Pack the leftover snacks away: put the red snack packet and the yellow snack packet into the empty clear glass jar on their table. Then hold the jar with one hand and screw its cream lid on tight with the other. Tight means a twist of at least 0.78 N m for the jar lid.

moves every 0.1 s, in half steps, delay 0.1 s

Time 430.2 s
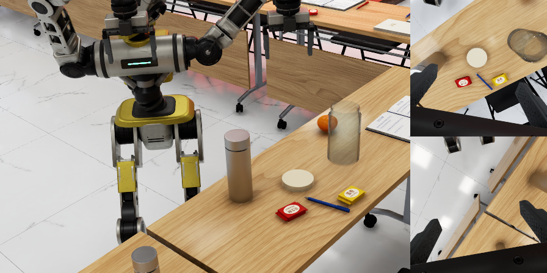C530 R438649625500600500600500501110e376609660 L547659637500600500600500502110e541622707

hold
L499510498500502500500
L500526496498506501491
L500556488495514503500
L502584483493522504493
L500604479491526505500e540554505
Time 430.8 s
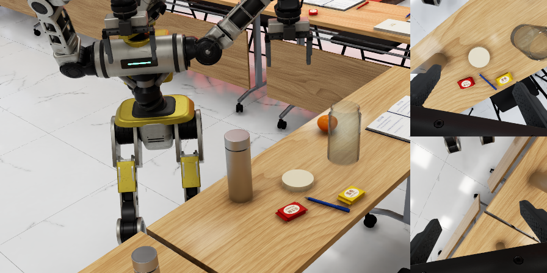C530 R437649625500600500600500501110e376609660 L547668636499600498600501494094e544626708

L500612479491528505493e539558503
L499614478491530505500e538560499
L499614478490530506494e534560494
L498612476489528504500e528556493
L498610476490528503497e524554486
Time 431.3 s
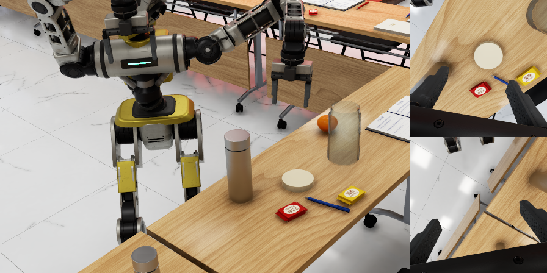C530 R438649625500600500600500501110e376609660 L547698630492599490595505468081e554641707

L499600462491530505500e526560469
L499586443490532506500
L499564434490528503500
L500542440492522502500
L503528445493516504500e506646450
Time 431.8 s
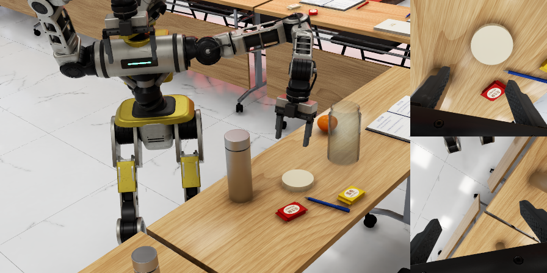C530 R438649625500600500600500501110e376609660 L546721617485598485582504443078e561661698

L503526445493516504500e491640445
L500532428492522502500e475618424
L498542409490528503500
L495550396490532506500
L496552398489532504500
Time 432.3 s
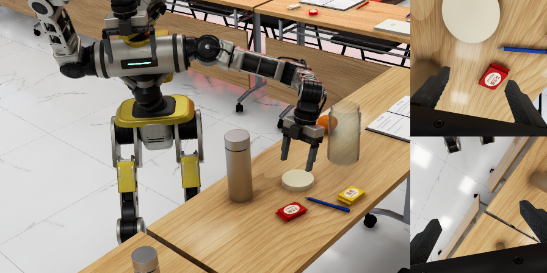C530 R437649625500600500600500501110e376609660 L546730598477596482569503427078e558694680

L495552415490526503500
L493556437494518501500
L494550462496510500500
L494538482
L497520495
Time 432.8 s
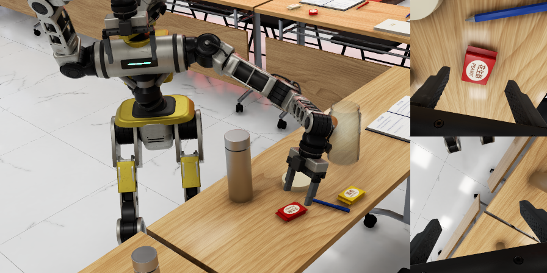C530 R437649625500600500600500501110e376609660 L545744580471594482554501416078e546702661

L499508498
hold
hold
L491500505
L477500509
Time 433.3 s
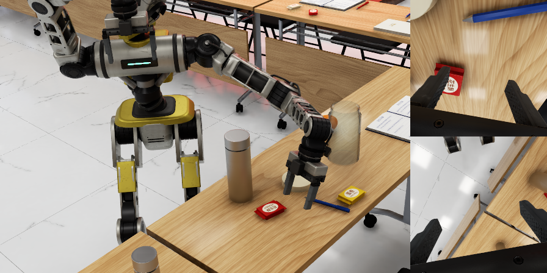C530 R437649625500600500600500501110e376609660 L544746580471594482554500416078e546703660

L458502515
L446504518500500500491
L447516512
L457526502500500500491
L473534497
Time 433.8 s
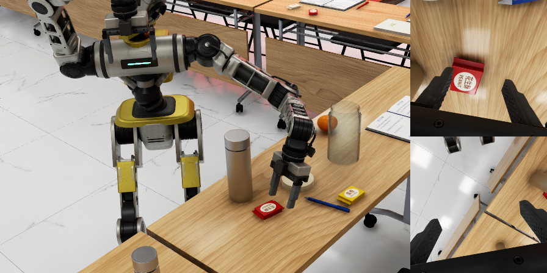C530 R437649625500600500600500501110e376609660 L532748583472594481554500416062e547706665

L488534495
L496528498
L499518498
hold
L500508500500500500497
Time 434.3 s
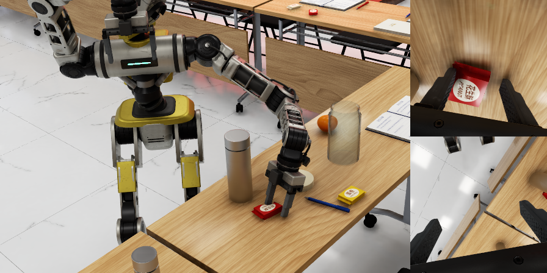C530 R437649625500600500600500501110e376609660 L530754583471594481554500416062e545709665

L500508500500500500497
L501506502500500500472
hold
L503506498
L503506498499500498497
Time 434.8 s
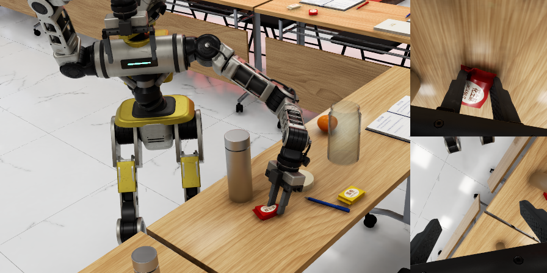C530 R437649625500600500600500501110e376609660 L529754583470594482554500416033e545709665

hold
hold
hold
hold
hold
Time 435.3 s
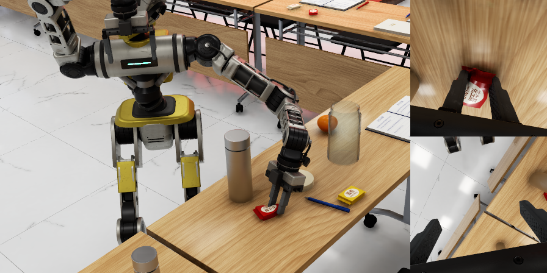C530 R437649625500600500600500501110e376609660 L530754582471594481554500416030e545709665

hold
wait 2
L501508502502500499503
hold
hold
L501508502502500499497
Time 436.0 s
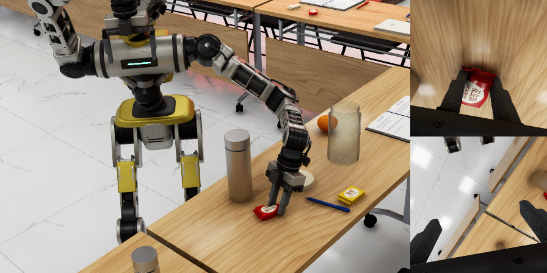C530 R437649625500600500600500501110e376609660 L530754582471594481554500416033e545709664

hold
hold
hold
L501506502499500498500
hold
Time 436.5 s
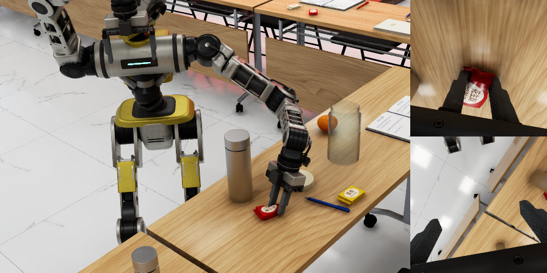C530 R437649625500600500600500501110e376609660 L530754582471594482554500416030e544709664

hold
hold
hold
hold
hold
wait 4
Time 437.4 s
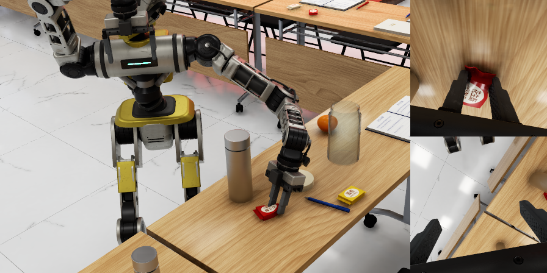C530 R437649625500600500600500501110e376609660 L530754583471594481554500416030e545709665

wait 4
L500506500502500499512
L500504500
L499498503500500500525
L502486503
L504472507500500500522
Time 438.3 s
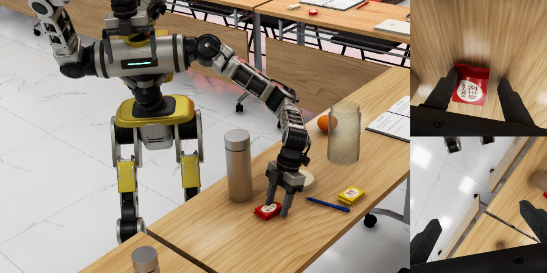C530 R437649625500600500600500501110e376609660 L530754583471594481554500416066e545709665

L508460509
L511456515500500500508
L510462513
L508476509
L502488503
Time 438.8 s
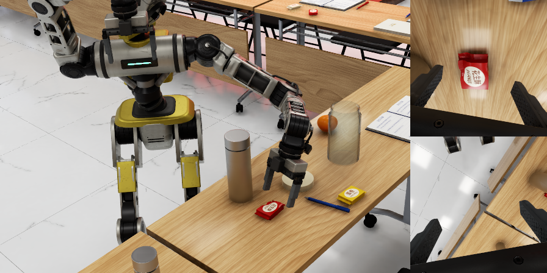C530 R437649625500600500600500501110e376609660 L532745585471594481554500416096e548706667

hold
hold
hold
L498502501498498504500
L494506501495496507496
L488510500493494511500
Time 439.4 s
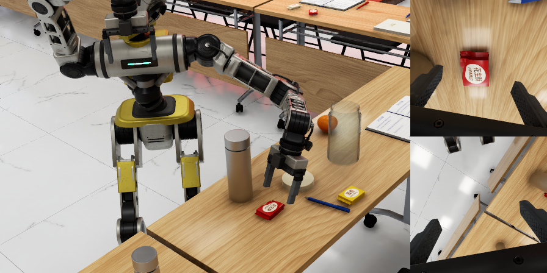C530 R437649625500600500600500501110e376609660 L532743586471594481555500416096e548705667

L483516498490492515483
L480524493491492512500
L478532490495496507490
L480536489498498504500
L489534493
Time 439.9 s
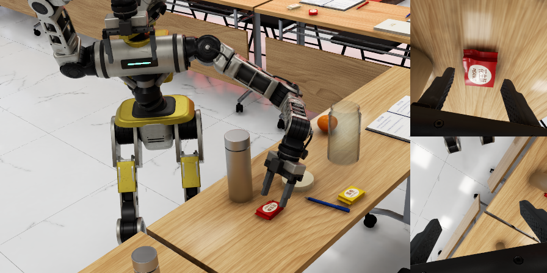C530 R438649625500600500600500501110e376609660 L527748585463589472559500420065e548709671

L495528496
L499518498
L500508500
L500504500500500500497
L500504500500500500463
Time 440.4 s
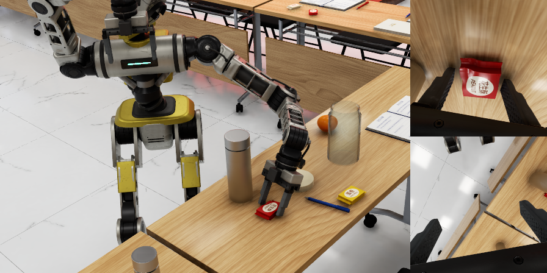C530 R437649625500600500600500501110e376609660 L526754584462588472560500420065e546712671

hold
hold
hold
hold
hold
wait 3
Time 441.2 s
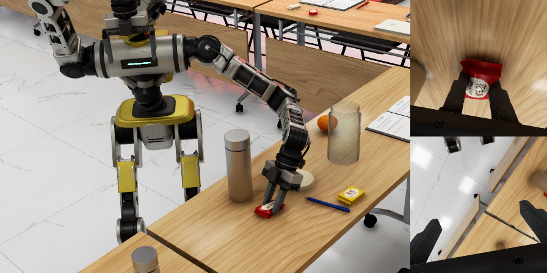C530 R437649625500600500600500501110e376609660 L526754584462588472560500420029e546712671

hold
hold
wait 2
L502492499
L503476501
L505452504499502498500
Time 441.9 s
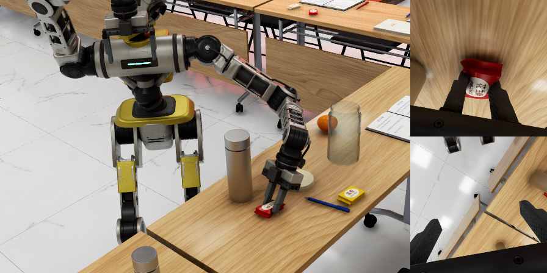C530 R438649625500600500600500501110e376609660 L526753584462588472560500420029e546712671

L511432512499508494500
L527422526499516487500
L543420542500524479500
L553420552499530475500
L559420558499532470500
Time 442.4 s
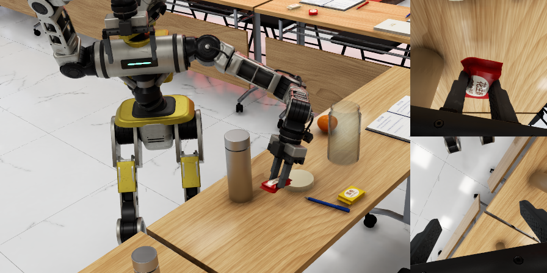C530 R438649625500600500600500501110e376609660 L533734590469592476548493413029e552703673

L560420560499534470500
L562420559499534470500
L562420559499534470500
L562420559499534470500
L562420559499534470500
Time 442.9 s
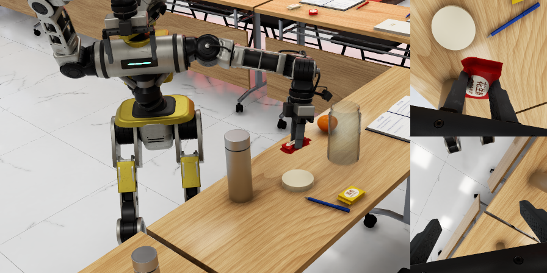C530 R438649625500600500600500501110e376609660 L549713606489598481515483403029e560688682

L562420559499534470500
L564420558499534470500
L564420558499536470500
L564430558499536470500
L565446560498536469500
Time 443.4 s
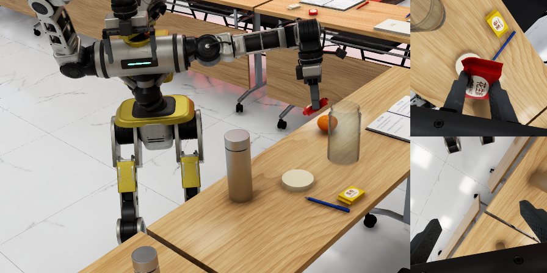C530 R438649625500600500600500501110e376609660 L566691622510597480478482404029e562667698

L569478564497538467500
L576508567498542464500
L576528567498542464500
L569536564499538466500
L551530549499530475500
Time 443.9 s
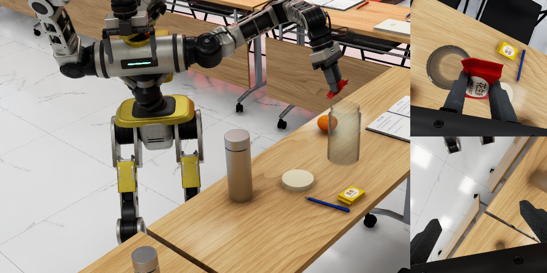C530 R437649625500600500600500501110e376609660 L585690639531590470442493419029e555652723

L534520531500520484500
L517508513501510490500
L505502504
hold
hold
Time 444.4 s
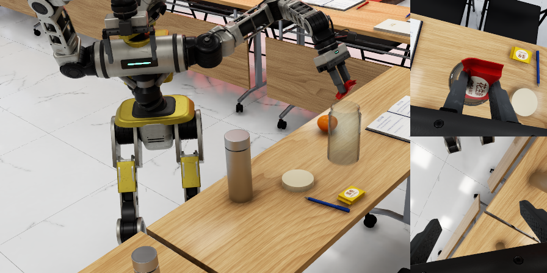C530 R438649625500600500600500501110e376609660 L591694645537586466431500427029e550652733

L500500500
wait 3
L500506500
L500514500502502499500
L500526500504504495500
L500536500506506494500
L500542500508506493500
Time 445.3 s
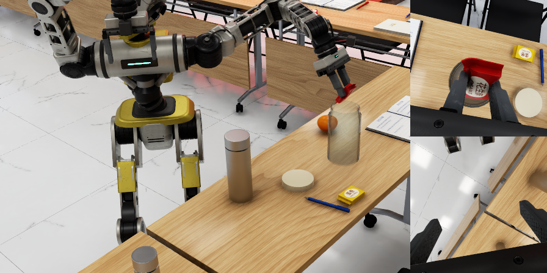C530 R437649625500600500600500501110e376609660 L591698645538587467430503429029e550652733

L500540500508506493500
L500530500504504495500
L500520500502502496529
L500510500502502499500
hold
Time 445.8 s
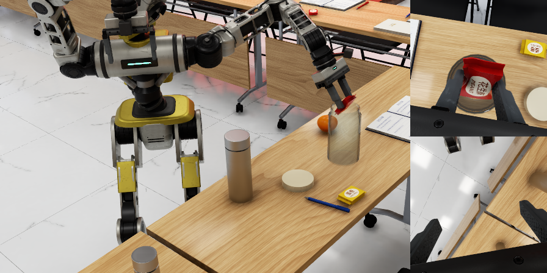C530 R437649625500600500600500501110e376609660 L591706645541586469428510432054e551652732

hold
hold
hold
hold
hold
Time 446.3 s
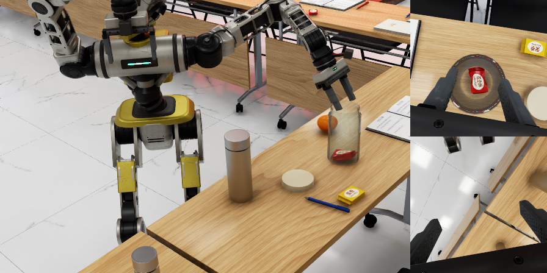C530 R437649625500600500600500501110e376609660 L591706645540586469427510432058e551652732

L500488500
L499476494500496500505
L498470476498484501500
L495472452498470504514
L493482423499454505500
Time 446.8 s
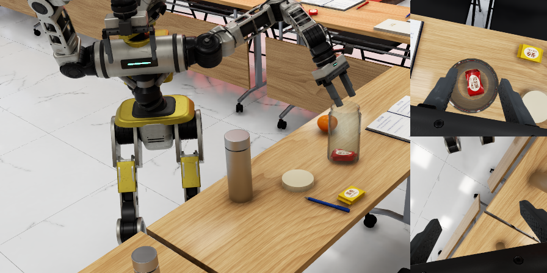C530 R437649625500600500600500501110e376609660 L591701642542586472433509426058e552652729

L489496405498442508506
L488514403496440509500
L490526415495444507500
L491542424497448506500e501624366
L486566425497452506500
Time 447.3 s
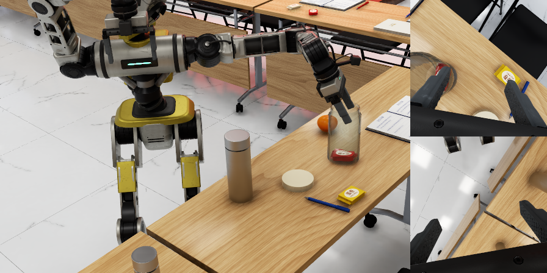C530 R438649625500600500600500501110e376609660 L588703619544589492476503403077e562670696

L485580423496454505500
L487592426498454504500
L490594427498456504500
L491596429498460504500
L495592440498466504500
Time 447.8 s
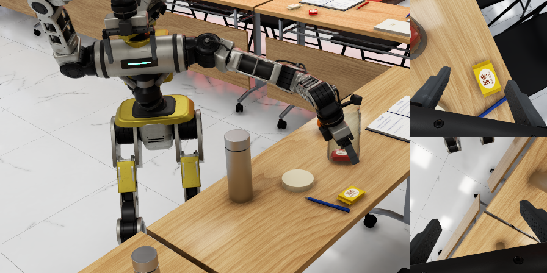C530 R437649625500600500600500501110e376609660 L585726599539592508519501402077e553691667

L501588458498474504500
L509574476497484502500
L514550492
L512528500
L505512501
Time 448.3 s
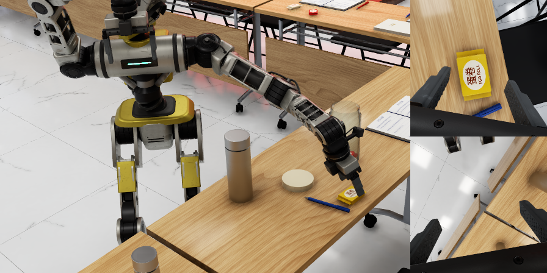C530 R437649625500600500600500501110e376609660 L586745592535593514536500407077e543696653

hold
hold
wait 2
L498508501
L498518504500500500492
L496530505
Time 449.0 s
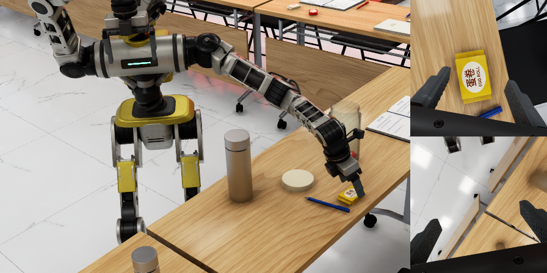C530 R437649625500600500600500501110e376609660 L586746592535593513535500406077e543697653

L496536505
L497532502
L498520501
L500510500
L500502500500502500497
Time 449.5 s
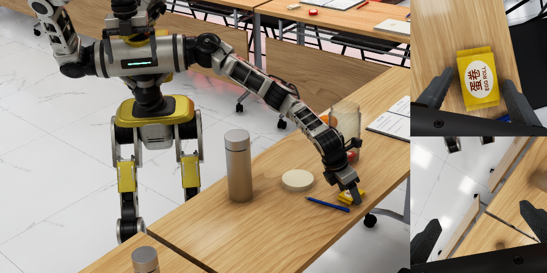C530 R438649625500600500600500501110e376609660 L585754593535593513535500406069e542700654

hold
L500500500500500500463
hold
hold
L502500499500500500497
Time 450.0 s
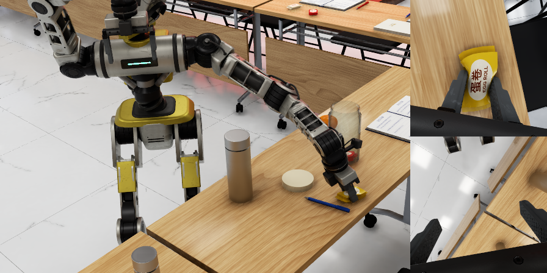C530 R437649625500600500600500501110e376609660 L585754593535593513535500406031e542700654

hold
hold
hold
hold
hold
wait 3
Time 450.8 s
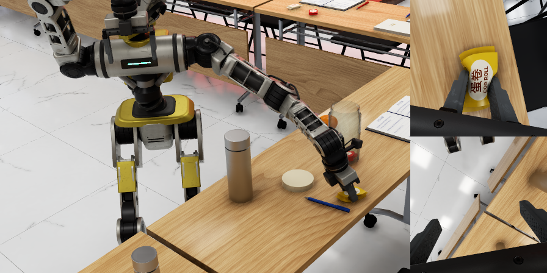C530 R437649625500600500600500501110e376609660 L586754593535593513535500406029e542700654

L500486500
L498470501
L499446505497498502500
L501426513495496507500
L504412530491494517500
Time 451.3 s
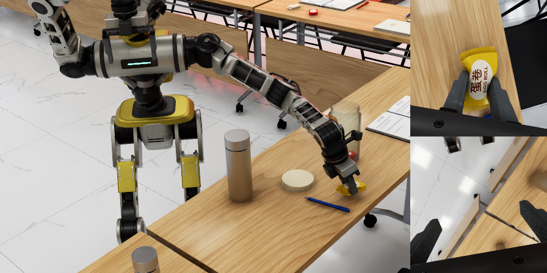C530 R437649625500600500600500501110e376609660 L585746594534593512536499407029e544698655

L503406545486492527500
L504404555482488533500
L504400558481488534500
L503400561482488536500e536456558
L503398561480488537500e534444563
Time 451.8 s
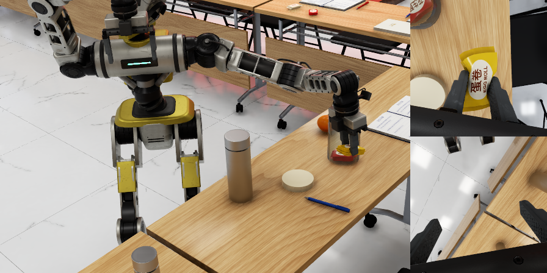C530 R437649625500600500600500501110e376609660 L586720606508600499544495410029e554690668

L503400561480486537500e530440564
L505408564480486537500e523448563
L507432572480486537500
L508452581480488537500
L507470584481490534500e505420617
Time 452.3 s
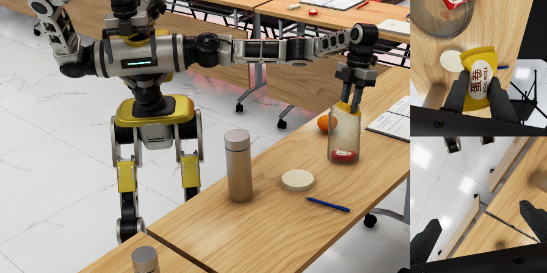C530 R438649625500600500600500501110e376609660 L588698624477595479557496418029e562677686

L507480584481490534500e490422607
L508490578483488531500e487446581
L510492561486490524500e489470553
L505496536490496515500
L502498515
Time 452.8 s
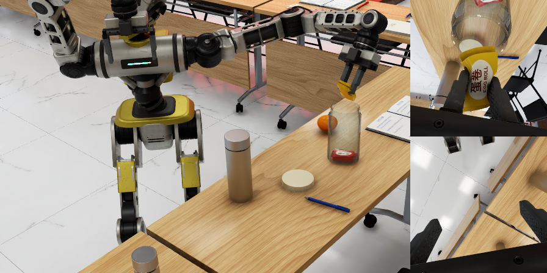C530 R438649625500600500600500501110e376609660 L590694644457582462565499424029e560660711

L500500504501500502500
hold
hold
hold
hold
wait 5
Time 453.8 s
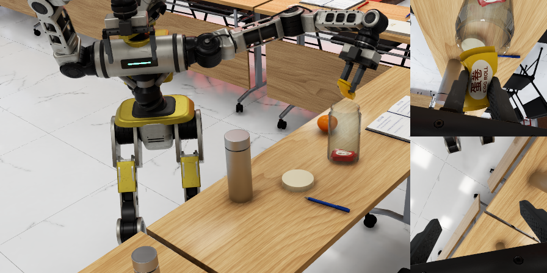C530 R438649625500600500600500501110e376609660 L590693645455581462565500424029e560660712

L500498500496502498500
L500496500492506493500
L500494500486512487500
L499496498481516483500
L500504500482516485500
L500514500484512488500
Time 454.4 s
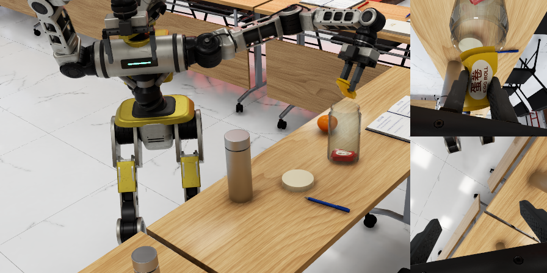C530 R437649625500600500600500501110e376609660 L590693645459581458558487420029e559660715

L502528499492506493500
L500538500496502498500
L500542500
L500538500
L500528500
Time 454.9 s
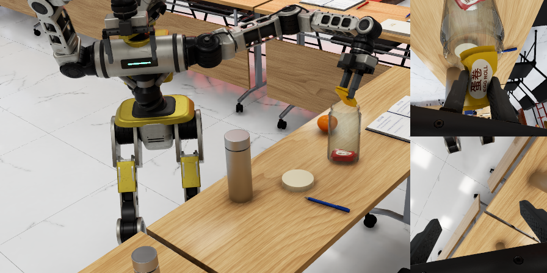C530 R438649625500600500600500501110e376609660 L590700645461580454552478418029e558661719

L500518500500500500529
L500508500
hold
hold
hold
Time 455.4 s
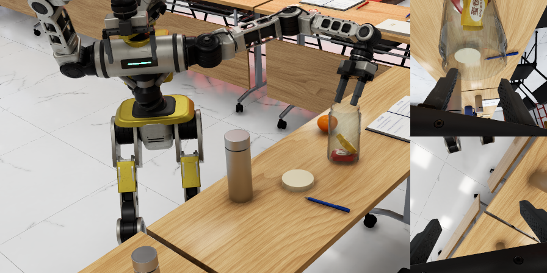C530 R437649625500600500600500501110e376609660 L590705645461580454552478418058e558662719

hold
hold
hold
L500488500502500499500
L501476502503496498519
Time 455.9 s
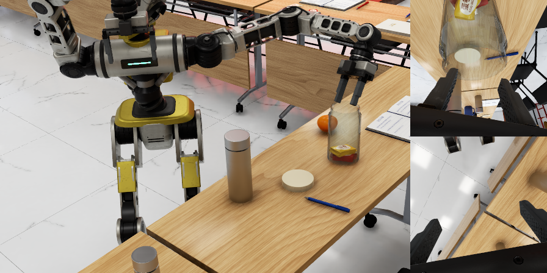C530 R437649625500600500600500501110e376609660 L590705645461580454552478418058e558662719

L503466505513486495500
L505466509526472492530
L508474514539456487500
L509486520547446482506e484444500
L509490523552440482500e485438486
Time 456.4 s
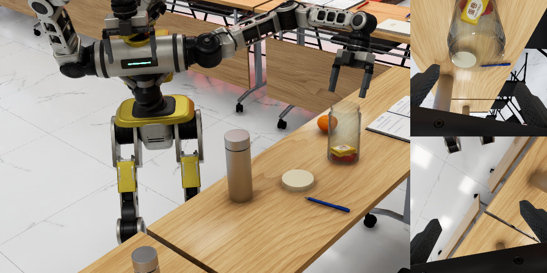C530 R438649625500600500600500501110e376609660 L591697646475589463567489427105e557656720

L509494523552440482500
L507508517544450484500
L502524508532462488500
L498532501518478494500
L497530495
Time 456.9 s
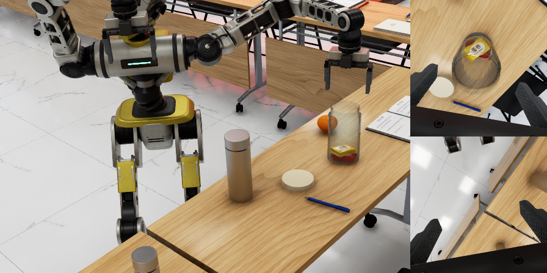C530 R437649625500600500600500501110e376609660 L593698651499600497593500463110e555644714

L498518497
L499506498500500500500
hold
hold
L499506494
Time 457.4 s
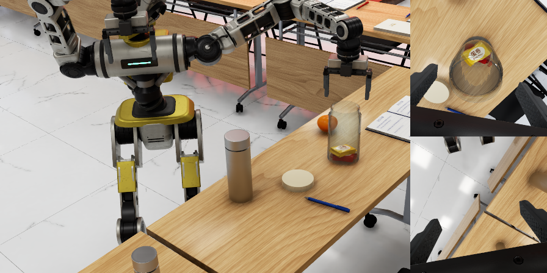C530 R437649625500600500600500501110e376609660 L592702651500600500594500467110e555645712

L496514489
L492524482
L491532480
L493536483
L497534490
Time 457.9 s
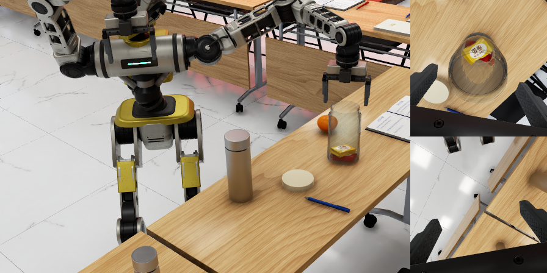C530 R437649625500600500600500501110e376609660 L591707647500600500594500467110e556647710

L498524497
L500514500
L500506500
hold
hold
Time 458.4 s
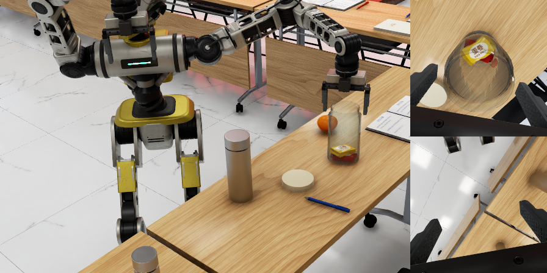C530 R437649625500600500600500501110e376609660 L591713646500600500594500467110e557649709

L500500500500500500460
L500500500500500500460
L500500500500500500460
L500500500500500500490
L500500500500500500490
L500500500500500500490
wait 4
L500492500
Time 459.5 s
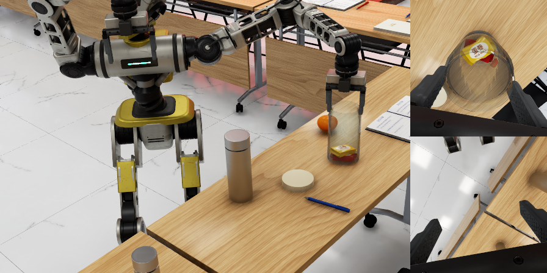C530 R437649625500600500600500501110e376609660 L590713646500600500594500467085e557649709

L498482501
L488468503
L471462503
L446466506e482468524
L423478510e477464532
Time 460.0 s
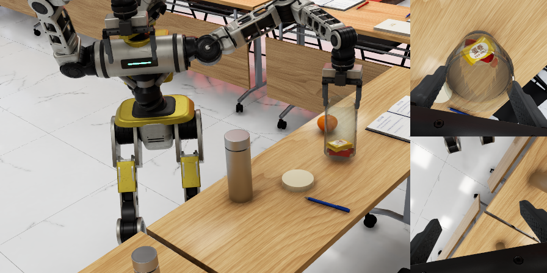C530 R438649625500600500600500501110e376609660 L586707646500600500594500467085e556646711

L409488514e476466535
L406492513e479474531
L404494509e480478525
L405496504e484482516
L407498491
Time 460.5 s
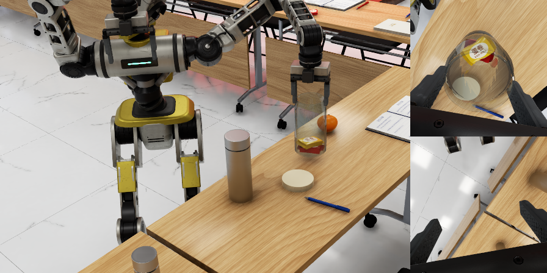C530 R438649625500600500600500501110e376609660 L562704649501600500594500467085e550638719

L407500480
L409502470
L410502464
L414504464e513502446
L420510465e511500443
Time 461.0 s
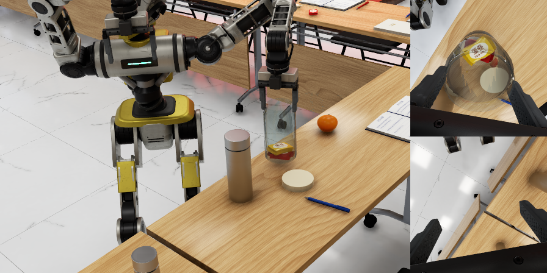C530 R438649625500600500600500501110e376609660 L538705642501600500594500467085e551637713

L437518474
L458526483
L481526490
L495524496
L502516499
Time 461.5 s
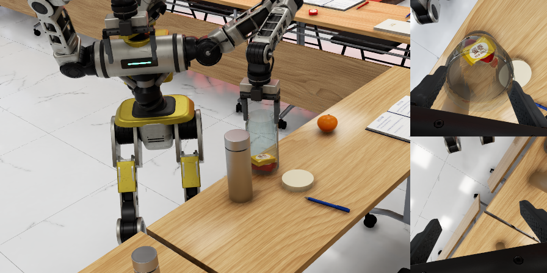C530 R438649625500600500600500501110e376609660 L526711637500600500594500467085e553638702

L500510500500500500525
hold
hold
hold
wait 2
R513516506506506494500 L500486500
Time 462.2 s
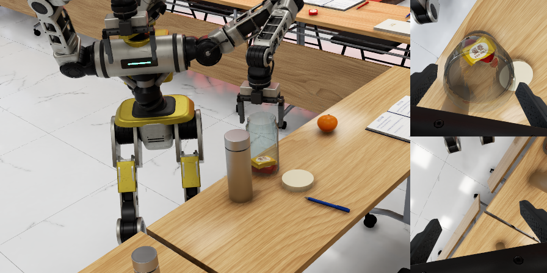C530 R437649625500600500600500501110e376609660 L526713637500600500594500467110e554639701

R526534513513514486500 L502470499500498500500
R545560522524526474500 L504454495500490500500
R562580531533536465500e477524467 L508448491500480500500
R573594534538540462500e474528462 L520462482500458500500
R577596534539542459500e472536456 L528480472500436500500
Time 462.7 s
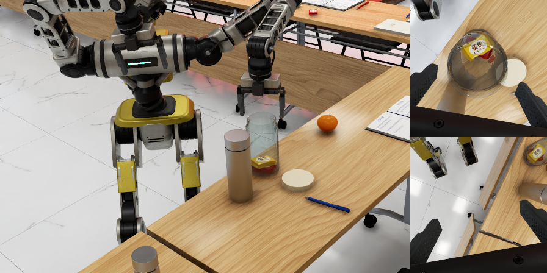C530 R447661629518597515597485482110e373613655 L527704636500600500596500474110e552636702

R579596533540544458500e474544451 L533494465500420500500
R576594532540544458500e478554446 L535504461500416500500
R576592528540542458500e484566440 L536522463500416500500
R576592523539542459500 L537544465500416500500
R575594514537540460500 L536574463500416500500e491496445
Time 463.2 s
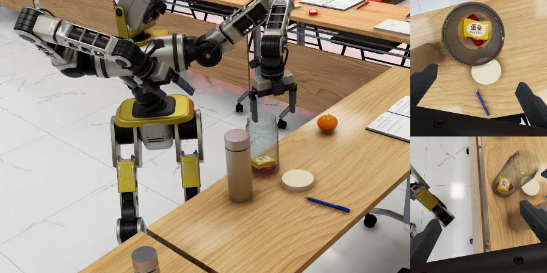C530 R467686638560573532572467439110e368625641 L535704627500600500591500542110e548630696

R573592506534538462500 L536598463499418498500
R571590498533536465500 L534608467499420498500
R568588498531534466500 L532606468498426501500
R564584495529532470500 L524596474498442501500
R559580494525532472500 L518584483500458500500e498530445
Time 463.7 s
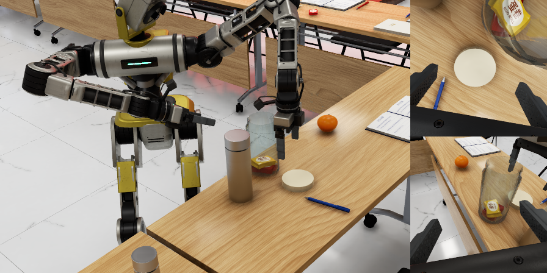C530 R486710640589539524535475410110e370662624 L545728618500600501538499592110e548634678

R556576493525530472500 L512568489499472498500
R552572493523528473500 L507546492497486499500
R549570493523526475500 L502530499
R542558497520522479500 L501516502
R532546495516518484500
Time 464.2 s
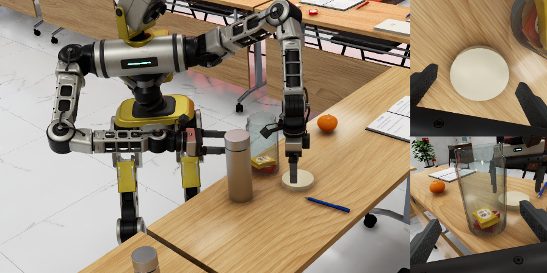C530 R501729639599512505506492400110e375712633 L548744615500600500516500599110e548640669

R519528496508512491500
L500500500
hold
R500500500499500498500
hold
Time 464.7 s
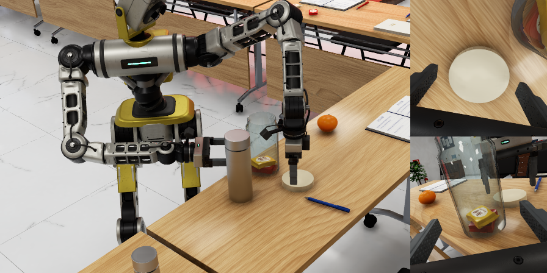C530 R505736638600504497497500400110e379727645 L548745615500600500517500599110e548641668

hold
L504506500
L507512500
L510522501
L510530501
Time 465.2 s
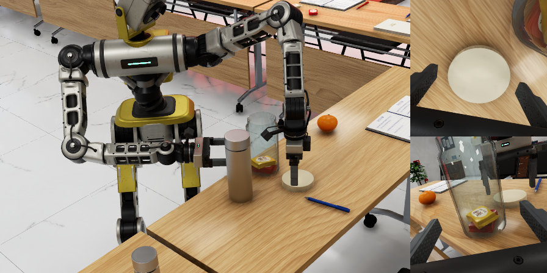C530 R505736638600503497497500400110e379728646 L549746615500600500517500599110e548642668

L508534502
L505530501
L503520501
L502512499
L499506498
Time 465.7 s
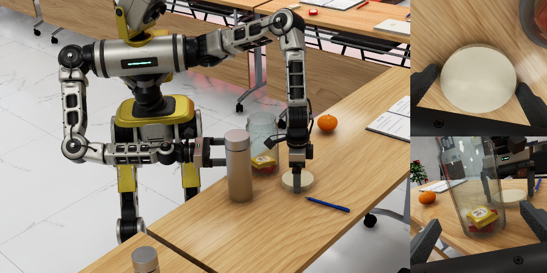C530 R505736638600503497497500400110e379728646 L550754616500600500517500599110e549646666

hold
L500500500
L501500502500500500460
L501500502500500500460
L500500500500500500460
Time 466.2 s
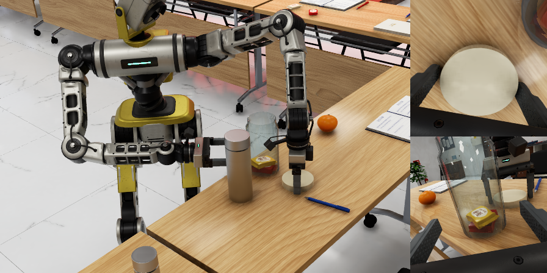C530 R505736638600503497497500400110e379728646 L550754616500600500517500599095e549647665

L500500500500500500490
L500500500500500500490
L500500500500500500490
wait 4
R507500500 L500486500
R516500500 L500470500
R532500500 L500442500500496500500
R544500500 L497418502502492499500e490452531
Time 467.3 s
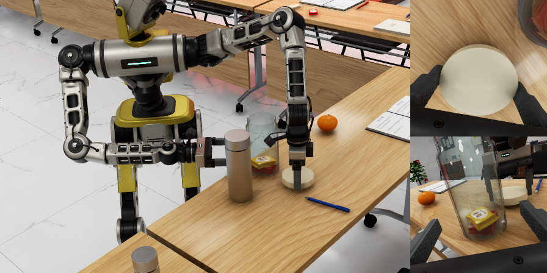C530 R508736638600503497497500400110e380728646 L550750616500600500516500599095e549645667

R550500499 L495396503502486499500e484442537
R552500498 L494386506500480500500e481440543
R555500498 L495380507501474502500e476440546
R554498501 L492380509501472502500e481454548
R550500499 L485386511502472499500e491468552
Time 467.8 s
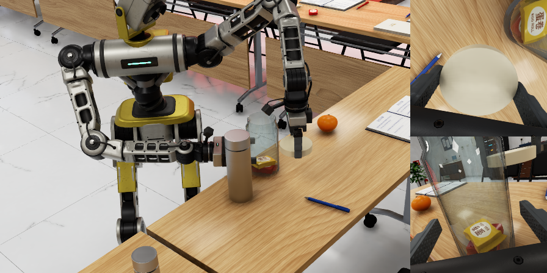C530 R522736638600503497497500400110e394727648 L549721617500600500499500600095e545631678

R547500498 L479400519502470499500e499482554
R537500500 L459434537500470500500e502488559
R523500500501500502460 L436466558500470500500e502492563
R510500501501500502460 L423490570500470500500e504498562
R503500498500500500460 L421502571501470502500e495494556
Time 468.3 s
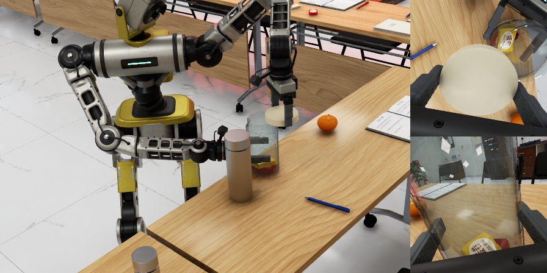C530 R531736637600504497497500400096e405725651 L538702627501600499472501596095e544625694

R502500499500500500490 L436506558501476502500e498500540
R500500500500500500490 L458504538501484502500e505508525
R500500500500500500490 L479502516501492502500e507510512
Le504506502
L498500501
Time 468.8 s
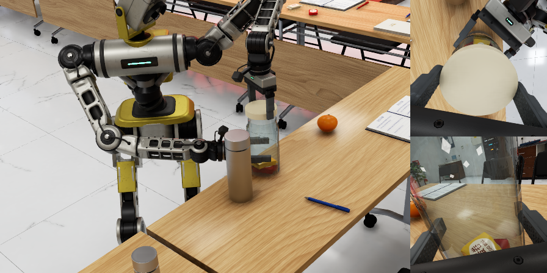C530 R531736637600503497497500400097e406725651 L526703638500600500457500590095e545625704

hold
L500500500
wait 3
L500504500
L500508500
L502514499
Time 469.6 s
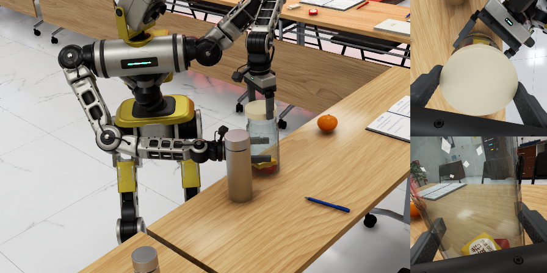C530 R531736637600503497497500400097e406725651 L526703638500600500457500590095e545626704

L503518501
L501522502
L500522500
L500516500
L500510500
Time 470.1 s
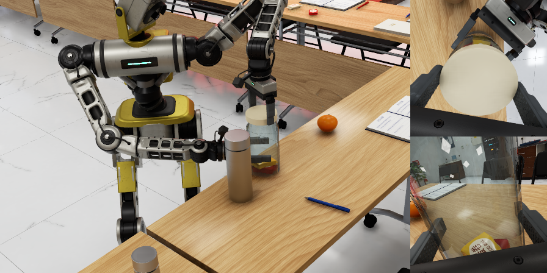C530 R531736637600503497497500400097e406725651 L526708638500600500457500590095e546627702

hold
hold
hold
L502506499
L502512499
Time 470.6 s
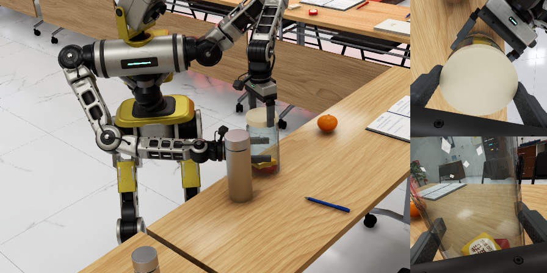C530 R531736637600503497497500400097e406725651 L526709638500600500457500590095e546627702

L500514500
L498510501500504500500
L498504501500522500500
L498506501500544500500
L498506501500570500500
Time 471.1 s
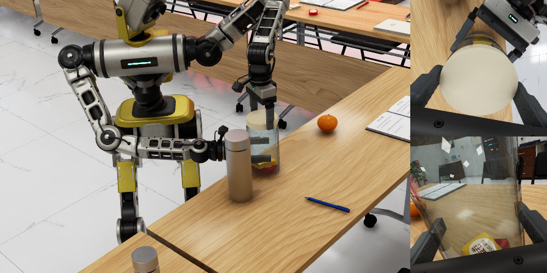C530 R531736637600504497497500400097e406725651 L526711637500600500466500594095e547628701

L498506501500588500500
L500506500502598499500
L500506500502598499500
L500506500500598500500e519532501
L501506502500600500500
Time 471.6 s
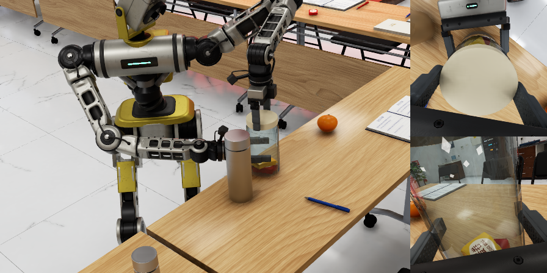C530 R531736637600503496496500400097e406725651 L526711637500600500544500590095e553637702

L498504501500600500500
L498504501500598500500
L498504501500598500500
L500504500500600500500
L500504500500600500500
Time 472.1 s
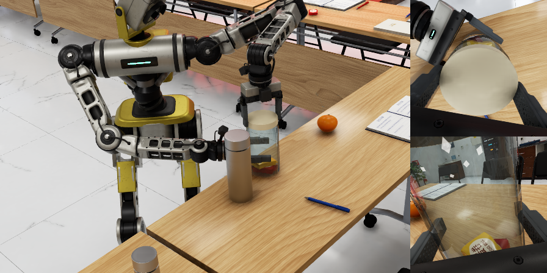C530 R531736637600504497496500400097e406725651 L526712637500600500598500522095e557646702

L500504500500598500500
L500504500499598498500
L500504500499598498500
L500504500500598500500
L500504500500598500500
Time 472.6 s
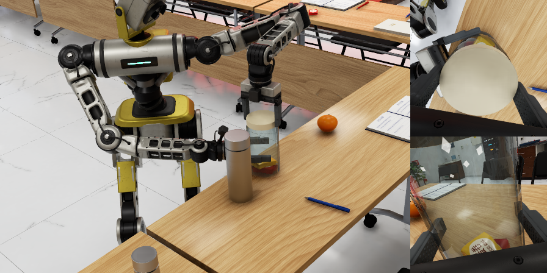C530 R531736637600504497497500400097e406725651 L526712637500600500579500438095e560653701

L500504500499600498500
L500504500499600498500
L500504500500598500500
L500504500500598500500
L500504500500600500500
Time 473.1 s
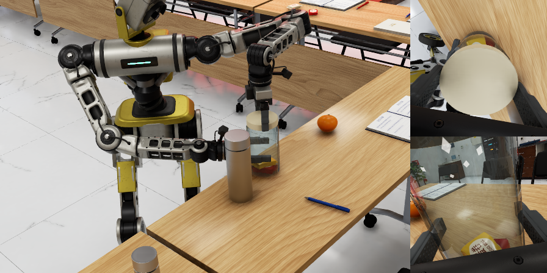C530 R531736637600504497497500400097e406725651 L526712637500600500502500400095e561659701

L500504500500600500500
L500504500500598500500
L500504500500596500500
L500504500500588500500
L500504500500580500500
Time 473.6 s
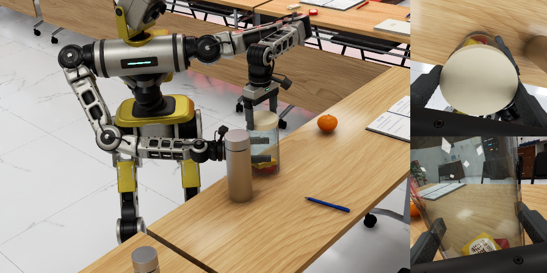C530 R531736637600504496496500400097e406725651 L526712637500600500425500434095e562661700

L500504500500566500500
L498504501500550500500
L498504501500534500500
hold
hold
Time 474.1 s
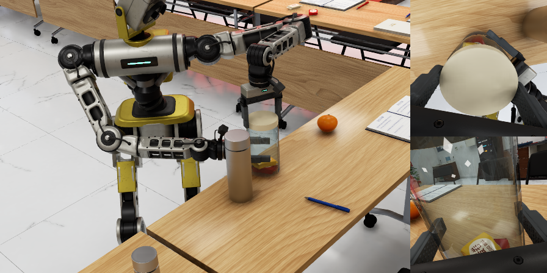C530 R531736637600504492492500400097e406726653 L526712637500600500407500464096e562662700

hold
hold
L498504501500516500515
hold
L500500500500510500500
hold
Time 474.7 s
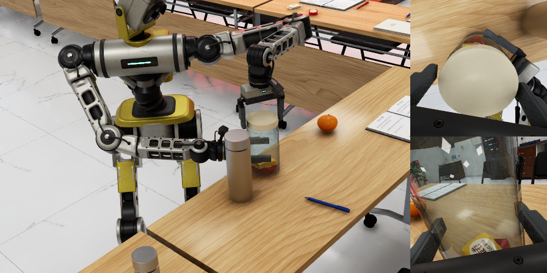C530 R531736637600503497497500400097e406725651 L526713637500600500405500469110e562662700

R500500500500502500513
hold
L500492500500496500500
L500482500500490500500
R494500501 L498464504500484500500
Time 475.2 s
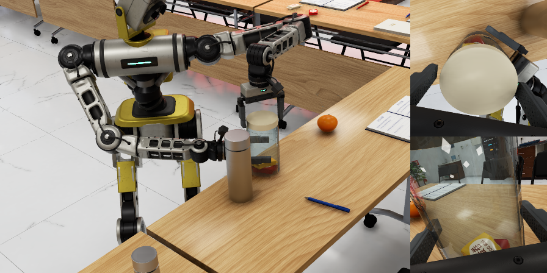C530 R531736637600503496496500400110e406725651 L526711638500600500405500468110e562662700

R482500501 L493446511500482500500e499492503
R466500501 L487434521500486500500e494466513
R448500502 L483430531502492499500e486436527
R432500502 L480440530e484438528
R423500503 L484456523e488462519
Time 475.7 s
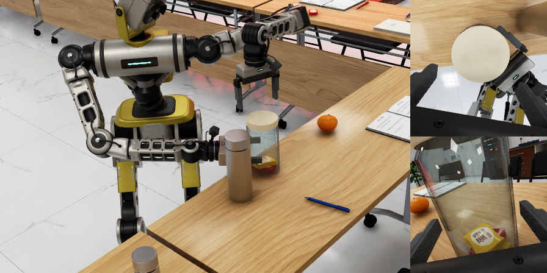C530 R523736638600504496496500400110e398726649 L523696642501600500410501457110e560655703

R419500503 L492476514e494484510
R419500503 L499490505
R429500502
R450500501
R473500502
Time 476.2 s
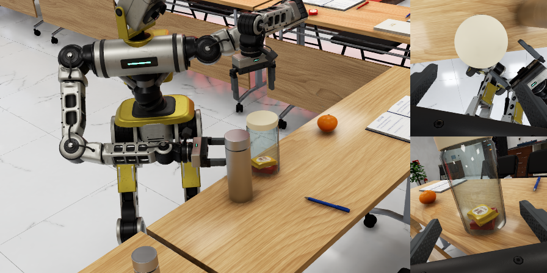C530 R502736638600504496496500400110e377728646 L521691645501600500410500457110e558650705

hold
hold
hold
R500500500
hold
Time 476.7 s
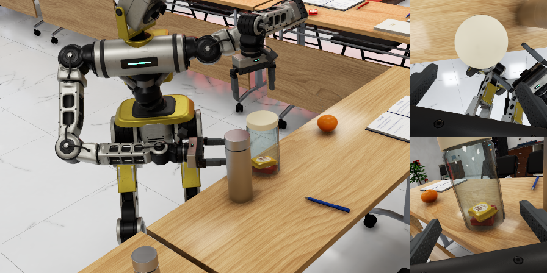C530 R500736638600504496496500400110e374728646 L522691645501600500410501457110e558650705

hold
hold
hold
hold
hold
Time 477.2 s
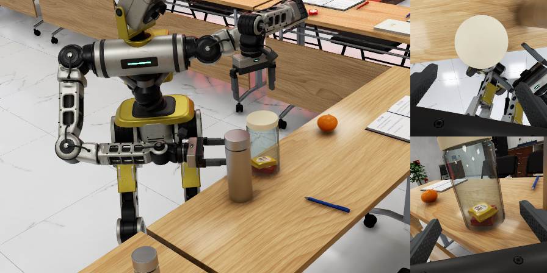C530 R500736638600503496496500400110e373728646 L522691645501600500410501457110e558650705

done
